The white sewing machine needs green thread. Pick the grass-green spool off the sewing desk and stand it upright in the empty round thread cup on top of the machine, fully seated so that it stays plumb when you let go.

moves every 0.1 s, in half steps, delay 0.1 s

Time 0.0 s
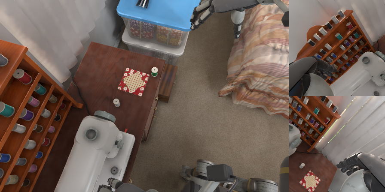C569 R536592330500600500405500530081t513490603i518589604m503590605r489590602l476588586e616601329 L492593245500600500595500470081t513510603i518411604m503410605r489410602l476412586e489559162

hold
R504516499t500503501i500497501m500496500r500496500l500497501
R507542497500502500500t500507501i500493501m500493500r500493500l500495503
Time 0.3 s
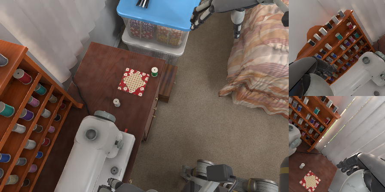C569 R537593330500600500405500530081t513490603i518589604m503589605r489589602l476587586e617602328 L491593245500600500595500470081t513510603i518411604m503411605r489410602l476412586e489559162

R514568497500504500500t500510501i500490501m500490500r500490500l500493504
R518588495500506500500t500511500i500489500m500489500r500490500l500494503
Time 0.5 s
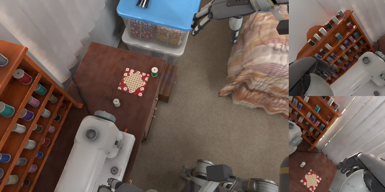C569 R538600330500600500405500532073t513496605i518582606m503583605r490583602l476583588e621605327 L492593245500600500595500470081t513510603i518411604m503411605r489410602l476412586e489559162

R518600497500508500500t500504500i500498500m500499500r500494500
R516602498500506500500t500514501i500494501m500496500r500495500l501495502e550548468
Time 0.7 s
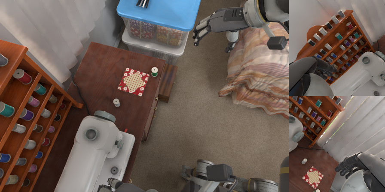C569 R540611329500600500406500535063t513502604i518577605m503578605r490577602l476580590e628610323 L492593245500600500595500470081t513510603i518411604m503411605r489410602l476412586e489560162

R515602499500506500500t500502500i500499500m500498500r500499500e541556467 Le501500502
R513602499500506500500t500502500i500497500m500495500r500497500
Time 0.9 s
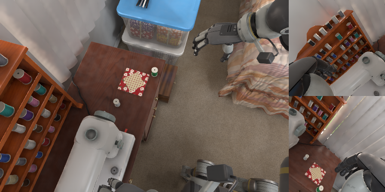C569 R542623329500600500407500537056t513508605i518575606m503577605r490576602l477577591e633616320 L492593245500600500595500470081t513510603i518411604m503411605r489410602l476412586e489560162

R510602503500506500500i500499499m500496500l500498501
R508602505500506500500t500509500i500497500
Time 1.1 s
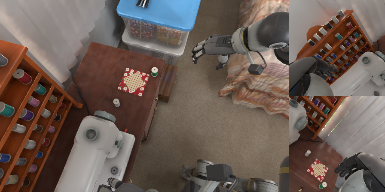C569 R543634329500600500408500539056t513506605i518574606m503574605r490574602l477576591e637620316 L492593245500600500595500470081t513510603i518411604m503410605r489410602l476412586e489560162

R507602508500506500500t501526496i500489500m500494499e524540467 Le500500500
R504602509500506500500t500500499i500499500m500499500
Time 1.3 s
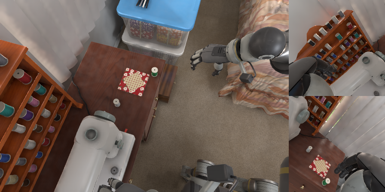C569 R544646330501600500409501541044t513515605i518571606m503572605r490574602l477575592e640624313 L492593245500600500595500470081t513510603i518411604m503411605r489410602l476412586e489560162

R499602513501506502500t500491500i500502500m500501500
R498602516501506502500
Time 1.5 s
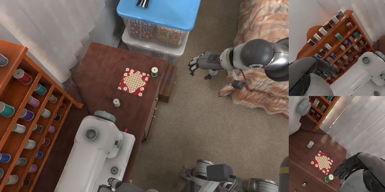C569 R543657332500600500410500543045t513513604i518571606m503572605r490574602l477575592e641627310 L492593245500600500595500470081t513510603i518411604m503411605r489410602l476412586e489560162

R493600520500508500500
R488598524500508500500t500497500
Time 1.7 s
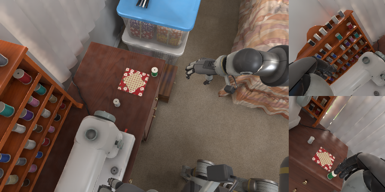C569 R543668334500600500411500546053t513507605i518572606m503573605r490574602l477575592e641629310 L492593245500600500595500470081t513510603i518411604m503411605r489410602l476412586e489560162

R482596531500506500500e477504517
R476592537500506500500e466500528
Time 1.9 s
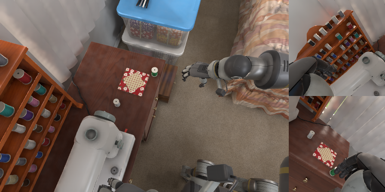C569 R541679337500600500412500548054t513506605i518573606m503573605r490574602l477575592e639629312 L492593245500600500595500470081t513510603i518411604m503411605r489410602l476412586e489559162

R467586543501506502500
R460582547501506502500
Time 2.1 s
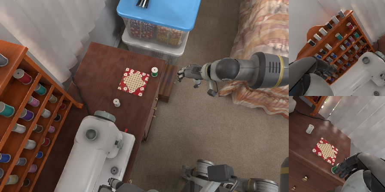C569 R537689341500600500413500550055t513506605i518573606m503573605r490574602l477575592e633630315 L492593245500600500595500470081t513510603i518411604m503411605r489410602l476412586e489560162

R455568551500506500500
R454554554500506500500
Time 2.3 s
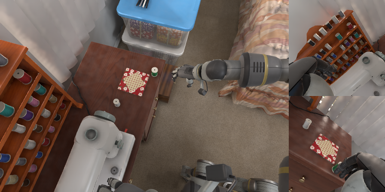C569 R532697347500600500414500551055t513505605i518573606m503573605r490574602l477575592e626629320 L491593245500600500595500470081t513510603i518411604m503411605r489410602l476412586e489560162

R450544555501506502500
R449536558501506502500e438552505
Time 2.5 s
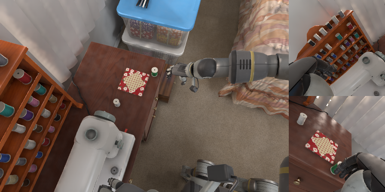C569 R527702353500600500415500553055t513505605i518573606m503573605r490574602l477575592e618630323 L492593245500600500595500470081t513510603i518411604m503411605r489410602l476412586e489560162

R445528557500506500500e437578487
R443522554
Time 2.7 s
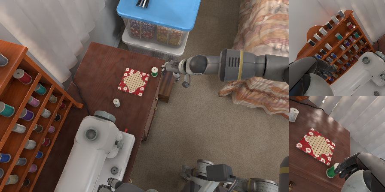C569 R521705360500600500417500555055t513505605i518573606m503573605r490574602l477575592e611638322 L492593245500600500595500470081t513510603i518411604m503411605r489410602l476412586e489559162

R445516551
R452508544
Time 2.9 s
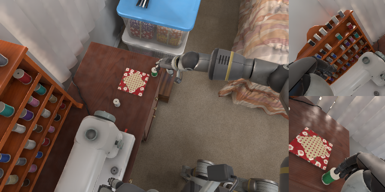C569 R514707365500600499417500556055t513505605i518573606m503573605r490574602l477575592e603643321 L492593245500600500595500470081t513510603i518411604m503411605r489410602l476412586e489560162

R462504534
R475502524
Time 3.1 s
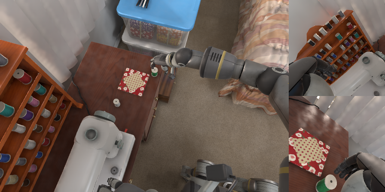C569 R510708369500600499417500555055t513505605i518573606m503573605r490574602l477575592e596646321 L492593245500600500595500470081t513510603i518411604m503411605r489410602l476412586e489560162

R486500514
R494500507
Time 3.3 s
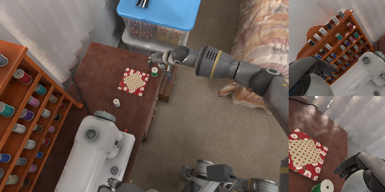C569 R508708371500600500417500555055t513505605i518573606m503573605r490574602l477575592e594646320 L492593245500600500595500470081t513510603i518411604m503411605r489410602l476412586e489560162

hold
hold
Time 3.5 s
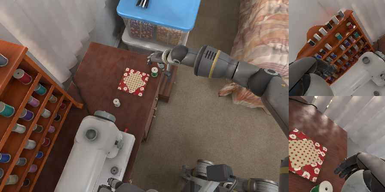C569 R508708371500600500417500555055t513505605i518573606m503573605r490574602l477575592e593646320 L492593245500600500595500470081t513510603i518411604m503410605r489410602l476412586e489560162

R495512504i500501500m500499500r500499500
R492526507t500504500i500497500m500496500r500496500l500496500
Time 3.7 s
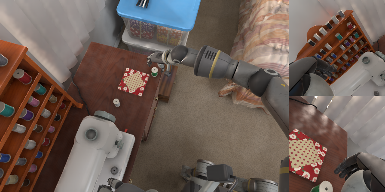C569 R507709371500600500417500555055t513505605i518573606m503573605r490574602l477575592e592647320 L492593245500600500595500470081t513510603i518411604m503411605r489410602l476412586e489560162

R491534505
R495534504502502499500t500504500m500497500r500497500
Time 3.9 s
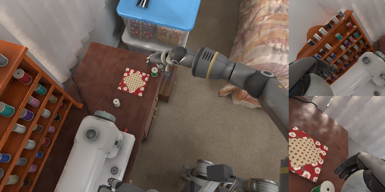C569 R506713372500600500417500556050t513508605i518571606m503570605r490571602l477571592e590649319 L492593245500600500595500470081t513510603i518411604m503410605r489410602l476412586e489560162

R499530503t500501500i500500499
R500528500t500506500i500498500m500498500r500495500l500496500
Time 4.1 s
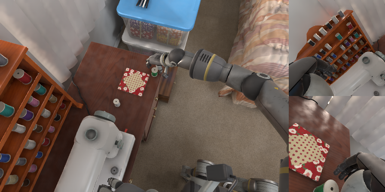C569 R506716372500600500417500556048t513509605i518570606m503569605r490570602l477571592e588650318 L492593245500600500595500470081t513510603i518411604m503411605r489410602l476412586e489560162

R498520501t500502500i500498500m500497500r500497500l500497500
R500512500t500504500i500495500m500495500r500495500l500495500
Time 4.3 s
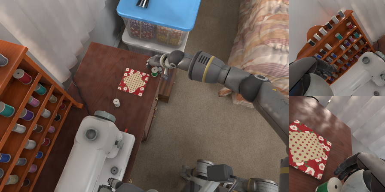C569 R506719372500600500417500556043t513512605i518569605m503568605r490567602l477568592e587652317 L492593245500600500595500470081t513510603i518411604m503411605r489410602l476412586e489560162

R500506500t500504500i500495500m500495500r500495500l500495500
Ri500495500m500495500r500495500
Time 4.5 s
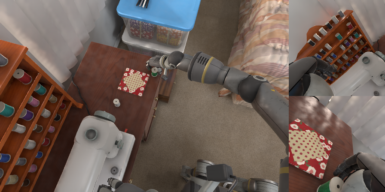C569 R506719372500600500417500556039t513514605i518565605m503564605r490564602l477565592e587652317 L492593245500600500595500470081t513510603i518411604m503411605r489410602l476412586e489560162

Rt500504500i500495500m500495500r500495500l500495500
Rt500504500i500495500m500495500r500495500l500495500
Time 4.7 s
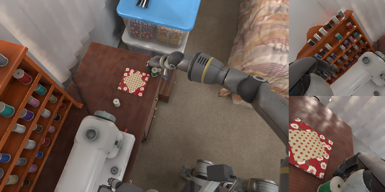C569 R506720372500600500417500556034t513516605i518563605m503562605r490561602l477563592e586652317 L492593245500600500595500470081t513510603i518411604m503410605r489410602l476412586e489560162

Rt500505500i500495500m500495500r500495500l500495500
Rt500505500i500495500m500495500r500495500l500495500
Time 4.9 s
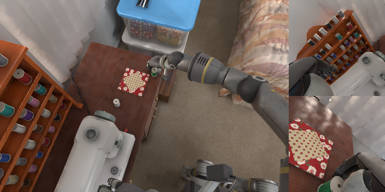C569 R506719372500600500417500556029t513518605i518559605m503559605r490558602l477559592e586652317 L492593245500600500595500470081t513510603i518411604m503411605r489410602l476412586e489560162

Rt499500500i500495500m500499500r500495500l500495500
R501498502t500502500i500499500r500495500l500496500
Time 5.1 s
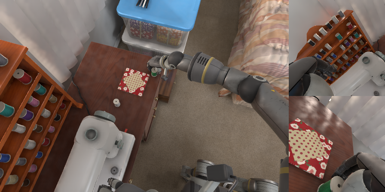C569 R506719372500600500417500556027t513518605i518557606m503558606r490555602l477556592e586652317 L492593245500600500595500470081t513510603i518411604m503411605r489410602l476412586e489560162

R500488500t500508498i500497499m500498499
R500474500t501515497i500495499m500497499
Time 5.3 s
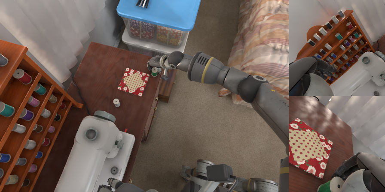C569 R506718372500600500417500556027t513518605i518557606m503558605r490552602l477554592e587651317 L492593245500600500595500470081t513510603i518411604m503410605r489410602l476412586e489560162

R499456498t501518496i500492498m500495499
R499440496t501516496m500494498
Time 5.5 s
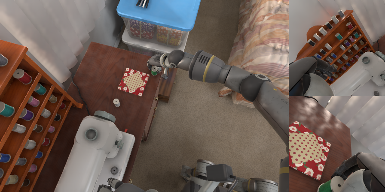C569 R506714372500600501417500556025t513521605i518558606m503559606r490552602l477554592e589650318 L492593245500600500595500470081t513510603i518411604m503411605r489410602l476412586e489560162

R498440494i499490498m500492498r500499500l500499500
R497450493
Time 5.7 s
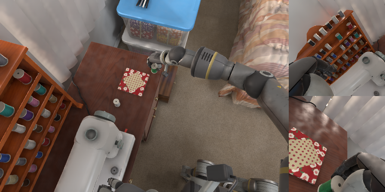C569 R506707372500600501417500556024t513521605i518558606m503559606r490552602l477554592e592647320 L492593245500600500595500470081t513510603i518411604m503411605r489410602l476412586e489560162

R496470495i499490497
hold
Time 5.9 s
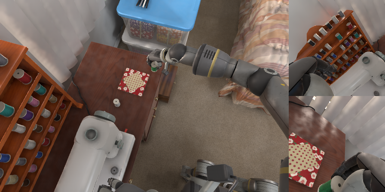C569 R505703371500600501417500556024t513521605i517557606m503558606r490551602l477553592e593645321 L492593245500600500595500470081t513510603i518411604m503411605r489410602l476412586e489560162

hold
hold
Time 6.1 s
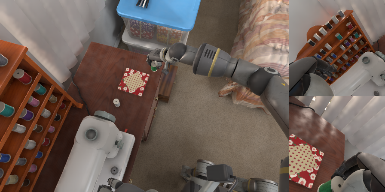C569 R505703371500600501417500556024t513520605i517557605m503558606r490551602l477553592e593645321 L492593245500600500595500470081t513510603i518411604m503411605r489410602l476412586e489560162

R499474498501496502500
R498444494501494504500
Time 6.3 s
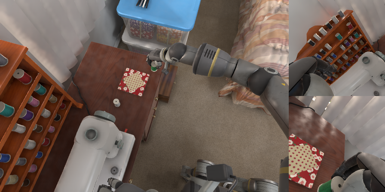C569 R505701371500600501417499555024t513520605i517557605m503558606r490551602l477553592e593645322 L491593245500600500595500470081t513510603i518411604m503411605r489410602l476412586e489560162

R493420488502492506500
R486408475503490507500
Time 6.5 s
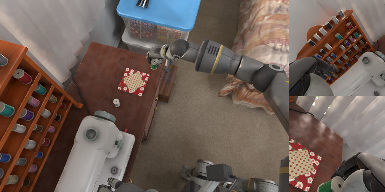C569 R505692369497600502415497553024t513520605i517557605m503558606r490551602l477553592e596641323 L492593245500600500595500470081t513510603i518411604m503411605r489410602l476412586e489560162

R480406465503490507500
R473412457503490507500
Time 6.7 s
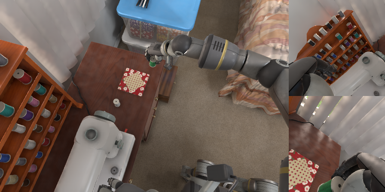C569 R502682366494600503413494550024t513520605i517557605m503558606r490551602l477553592e599637325 L492593245500600500595500470081t513510603i518411604m503411605r489410602l476412586e489560162

R468416450502490506500
R466420444502490506500
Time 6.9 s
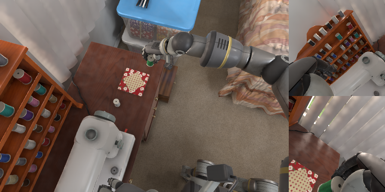C569 R499672360492600504412491546024t513520605i517557605m503558606r490551602l477553592e599634326 L492593245500600500595500470081t513510603i518411604m503411605r489410602l476412586e489560162

R463428437503490507500
R460434434503490507500
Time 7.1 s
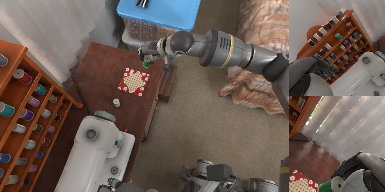C569 R495664353489599504410488543024t513520605i517557605m503558606r490551602l477553592e598633327 L492593245500600500595500470081t513510603i518411604m503411605r489410602l476412586e489560162

R457440431503488507500
R455444427503488507500
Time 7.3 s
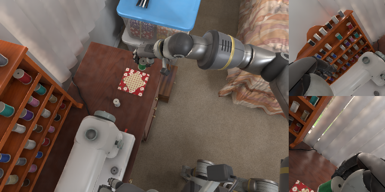C569 R490657345486599505409485538024t513520605i517557605m503558606r490551602l477553592e595633327 L492593245500600500595500470081t513510603i518411604m503411605r489410602l476412586e489560162

R454448425502490506500
R451450422502490506500
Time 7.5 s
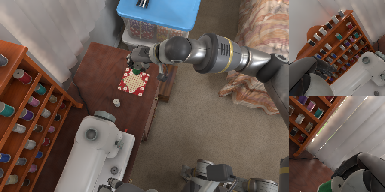C569 R486651337483598506408483535024t513520605i517557605m503558606r490551602l477553592e590635326 L492593245500600500595500470081t513510603i518411604m503411605r489410602l476412586e489560162

R450456420503490507500
R450460420505490507500
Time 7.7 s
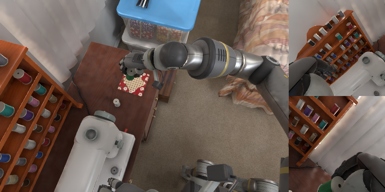C569 R480646328480598506407480531024t513520605i517557605m503558606r490551602l477553592e584637325 L492593245500600500595500470081t513510603i518411604m503411605r489410602l476412586e489560162

R450464419505490507500t500516496i500492498
R449470417503490507500
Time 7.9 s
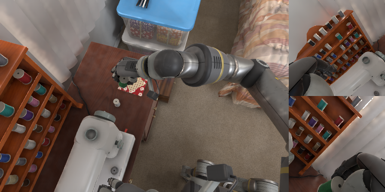C569 R475642319478597507407477527024t513520605i518557605m503558606r490551602l477553592e576639323 L492593245500600500595500470081t513510603i518411604m503410605r489410602l476412586e489560162

R448474415503488507500
R446478416503488507500
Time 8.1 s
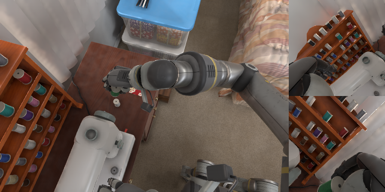C569 R469639309475597507406474523024t513520605i518557605m503558606r490551602l477553592e569641321 L492593245500600500595500470081t513510603i518411604m503410605r489410602l476412586e489560162

R446486414503490507500
R448492415503490507500
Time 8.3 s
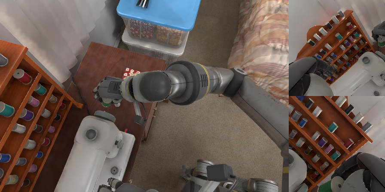C569 R463638300472596507406471519024t513520605i518557605m503558606r490551602l477553592e561643317 L492593245500600500595500470081t513510603i518411604m503411605r489410602l476412586e489560162

R453498422502492506500
R460506434502494506500
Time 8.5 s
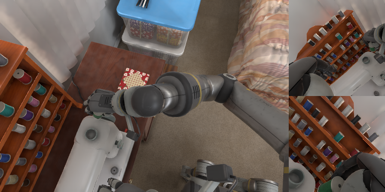C569 R458637290470595507406469515024t513520605i518557605m503558606r490551602l477553592e555644313 L492593245500600500595500470081t513510603i518411604m503410605r489410602l476412586e489560162

R467510448501496504500
R475512462
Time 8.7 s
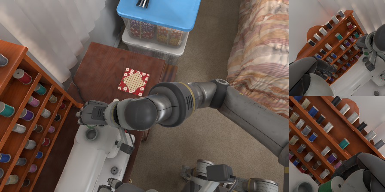C569 R454638284468594507406467513024t513520605i518557605m503558606r490551602l477553592e551646309 L492593245500600500595500470081t513510603i518411604m503411605r489410602l476412586e489560162

R484510476
R492508486
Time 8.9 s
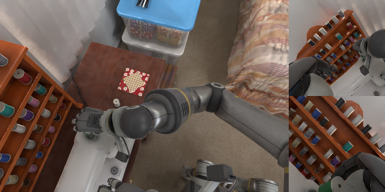C569 R452639281468594507406467514024t513520605i518557605m503558606r490551602l477553592e549646307 L492593245500600500595500470081t513510603i518411604m503411605r489410602l476412586e489560162

R495504493
hold
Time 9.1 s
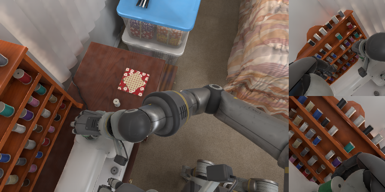C569 R452640280468594507406467514024t513520605i518557605m503558606r490551602l477553592e548647307 L492593245500600500595500470081t513510603i518411604m503411605r489410602l476412586e489560162

R500500500
hold
R503502501
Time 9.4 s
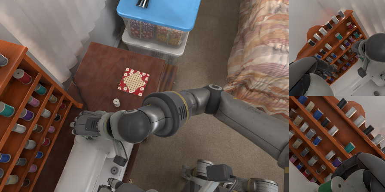C569 R452640280468594507407467513024t513520605i518557605m503558606r490551602l477553592e548647307 L492593245500600500595500470081t513510603i518411604m503411605r489410602l476412586e489560162

R500510500502500499500
R500520500503500497500
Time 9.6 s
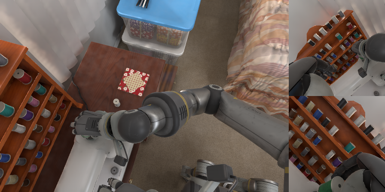C569 R452641280468594507406467513024t513520605i518557605m503558606r490551602l477553592e548647307 L492593245500600500595500470081t513510603i518411604m503411605r489410602l476412586e489560162

R504520499e508500503
R506512500
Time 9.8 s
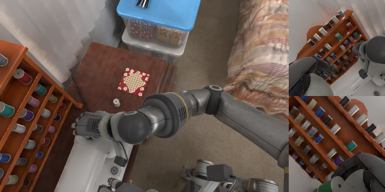C569 R452643280469595508406469513024t513520605i518557605m503558606r490551602l477553592e549647307 L491593245500600500595500470081t513510603i518411604m503411605r489410602l476412586e489559162

R509506501
R510506498
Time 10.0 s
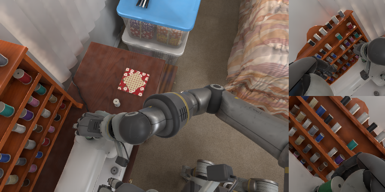C569 R453644280469595508406468513024t513520605i518557605m503558606r490551602l477553592e550647308 L492593245500600500595500470081t513510603i518411604m503411605r489410602l476412586e489559162

R507502497
R508502499
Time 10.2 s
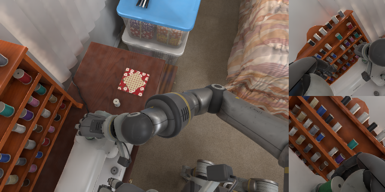C569 R454644280469595508406468513024t513520605i518557605m503558606r490551602l477553592e551648308 L492593245500600500595500470081t513510603i518411604m503410605r489410602l476412586e489559162

R504502500500500496500
R500504500498500490500m501492497
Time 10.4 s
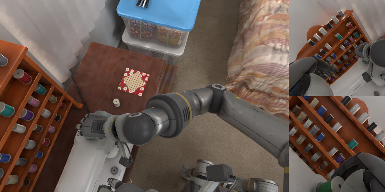C569 R455644280470595508406469513024t513521605i518557605m503558606r490551602l477553592e551648308 L492593245500600500595500470081t513510603i518411604m503411605r489410602l476412586e489559162

R496506500495500482500
R494506500496500478500
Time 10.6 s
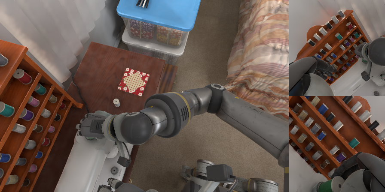C569 R454645280475597507404475513024t513521605i518557605m503558606r490551602l477553592e549646307 L491593245500600500595500470081t513510603i518411604m503411605r489410602l476412586e489559162

R492506501497500475500
R492508501497500475500
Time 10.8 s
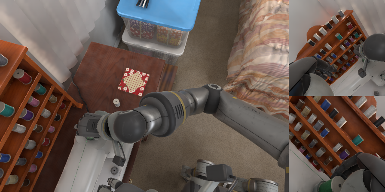C569 R453645280484599506402483514024t513521605i518557605m503558606r490551602l477553592e545644306 L491593245500600500595500470081t513510603i518411604m503411605r489410602l476412586e489559162

R492510501496500478500
R492510501497500482500
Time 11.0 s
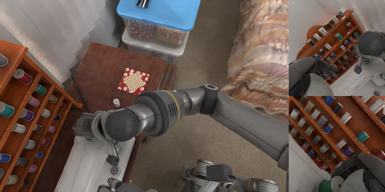C569 R453647280492600505401491514024t513521605i518557605m503558606r490551602l477553592e542643305 L491593245500600500595500470081t513510603i518411604m503411605r489410602l476412586e489559162

R494510502499500485500
R496508501498500490500
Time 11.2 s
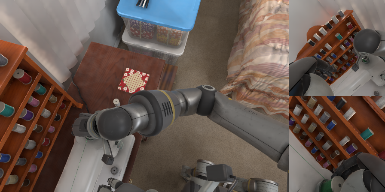C569 R452648281498600504401497514024t513521605i518557605m503558606r490551602l477553592e540642304 L492593245500600500595500470081t513510603i518411604m503411605r489410602l476412586e489559162

hold
R500502500
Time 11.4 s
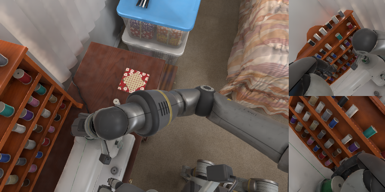C569 R452648281500600504401499514024t513521605i518557605m503558606r490551602l477553592e540641304 L492593245500600500595500470081t513510603i518411604m503411605r489410602l476412586e489559162

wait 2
Rt500507498i499495499m500496498
Rt501500500i500500501m500499500
Rt500499500i500501500m500501500r500501500l500501500
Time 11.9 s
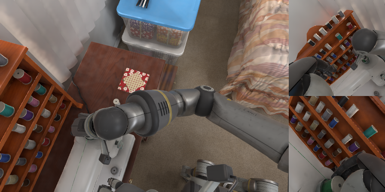C569 R452648281500600504401499514027t513519605i518559606m503560606r490551602l477553592e540641304 L492593245500600500595500470081t513510603i518411604m503411605r489410602l476412586e489559162

hold
Rt500499500i500501499m500501500r500502500l500502500
Ri500501500m500501500r500502500l500502500
Rt500495500i500505500m500505500r500506500l500506500
Rt500493500i500508500m500507500r500510500l500511500
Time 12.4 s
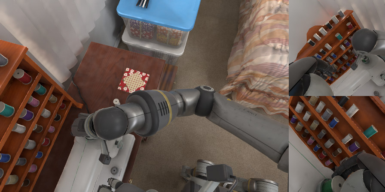C569 R452648281500600504401499514029t513519605i518560606m503561606r490553602l476555592e540641304 L492593245500600500595500470081t513510603i518411604m503411605r489410602l476412586e489559162

Ri500506500r500511500l500512500
Rr500510500l500509500
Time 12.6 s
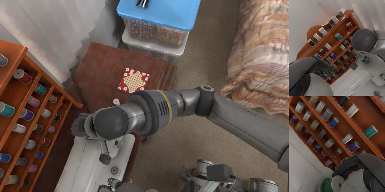C569 R452648281500600504401499514039t513514605i518565606m503565606r490559602l476562592e540641304 L492593245500600500595500470081t513510603i518411604m503411605r489410602l476412586e489559162

Rt499499500
hold
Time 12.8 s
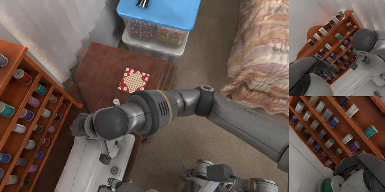C569 R452648281500600504401499514042t513512605i518566606m503567606r490565602l476568592e540641304 L492593245500600500595500470081t513510603i518411604m503411605r489410602l476412586e489559162

hold
hold
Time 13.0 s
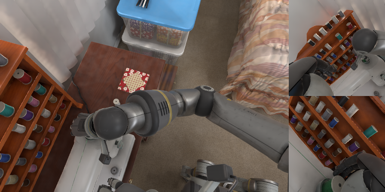C569 R452648281500600504401499514042t512512605i518566606m503567606r490567602l476569592e540641304 L492593245500600500595500470081t513510603i518411604m503411605r489410602l476412586e489559162

R500492500t500497500i500503500m500502500r500502500l501502500
R500476500t500494500i500506500m500505500r500506500l501506500
R504458500t500494500i500506500m500506500r500506500l501503500
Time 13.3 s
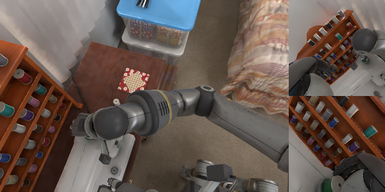C569 R452647281500600504401499514045t512511605i518568606m503568606r490568602l477570592e539640304 L492593245500600500595500470081t513510603i518411604m503411605r489410602l476412586e489559162

R511440502l501502500
R526432507l500502500
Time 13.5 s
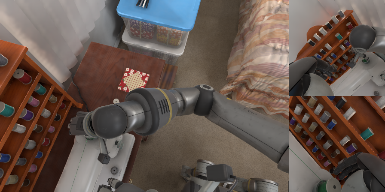C569 R453642281500600504401499514053t512507605i518572606m503572606r490573602l477573592e538637304 L492593245500600500595500470081t513510603i518411604m503410605r489410602l476412586e489559162

R542430514
R551440517
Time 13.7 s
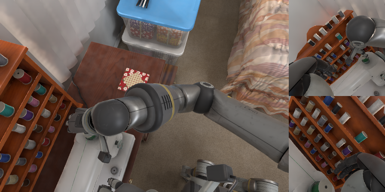C569 R456634282500600504401499514054t512506605i518573606m503573606r490573602l477575592e538635307 L492593245500600500595500470081t513510603i518411604m503411605r489410602l476412586e489559162

R551458515
R536478510
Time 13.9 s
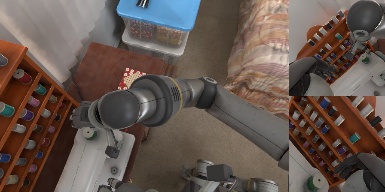C569 R462628284499600504401499514055t512506605i518573606m503573606r490573602l477574592e540633309 L492593245500600500595500470081t513510603i518411604m503411605r489410602l476412586e489559162

R515492505
hold
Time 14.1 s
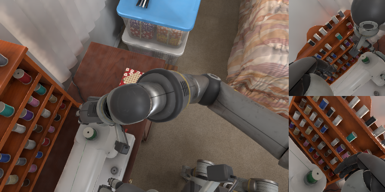C569 R465626285499600504401499514055t512506605i518573606m503573606r490573602l477574592e541633310 L492593245500600500595500470081t513510603i518411604m503411605r489410602l476412586e489559162

hold
hold
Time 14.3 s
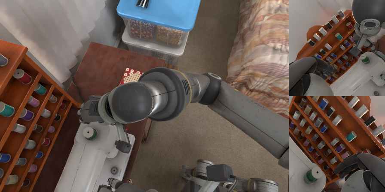C569 R465626285500600504401499514055t512506605i518573606m503573606r490573602l477574592e541633310 L492593245500600500595500470081t513510603i518411604m503411605r489410602l476412586e489559162

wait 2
R500502500
hold
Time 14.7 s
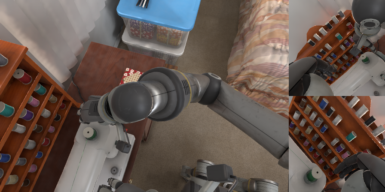C569 R465626285500600504401499514055t512506605i518573606m503573606r490573602l477574592e541633310 L492593245500600500595500470081t513510603i518411604m503411605r489410602l476412586e489559162

hold
hold
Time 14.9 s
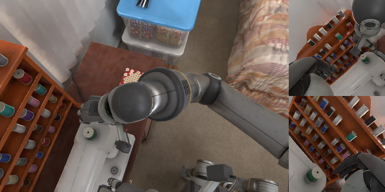C569 R465626285500600504401499514055t512506605i518573606m503573606r490573602l477574592e541633310 L492593245500600500595500470081t513510603i518411604m503411605r489410602l476412586e489559162

hold
hold
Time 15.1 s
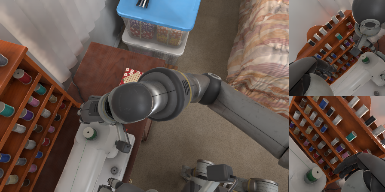C569 R465626285500600504401499514055t512506605i518573606m503573606r490573602l477574592e541633310 L492593245500600500595500470081t513510603i518411604m503411605r489410602l476412586e489559162

hold
hold
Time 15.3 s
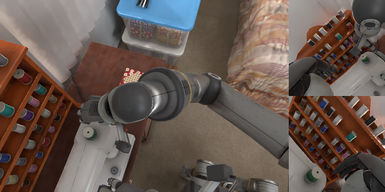C569 R465626285500600504401499514055t512506605i518573606m503573606r490573602l477574592e541633310 L492593245500600500595500470081t513510603i518411604m503411605r489410602l476412586e489559162

hold
hold
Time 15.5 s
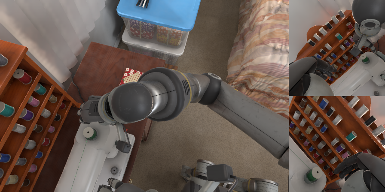C569 R465626285500600504401499514055t512506605i518573606m503573606r490573602l477574592e541633310 L492593245500600500595500470081t513510603i518411604m503411605r489410602l476412586e489559162

done
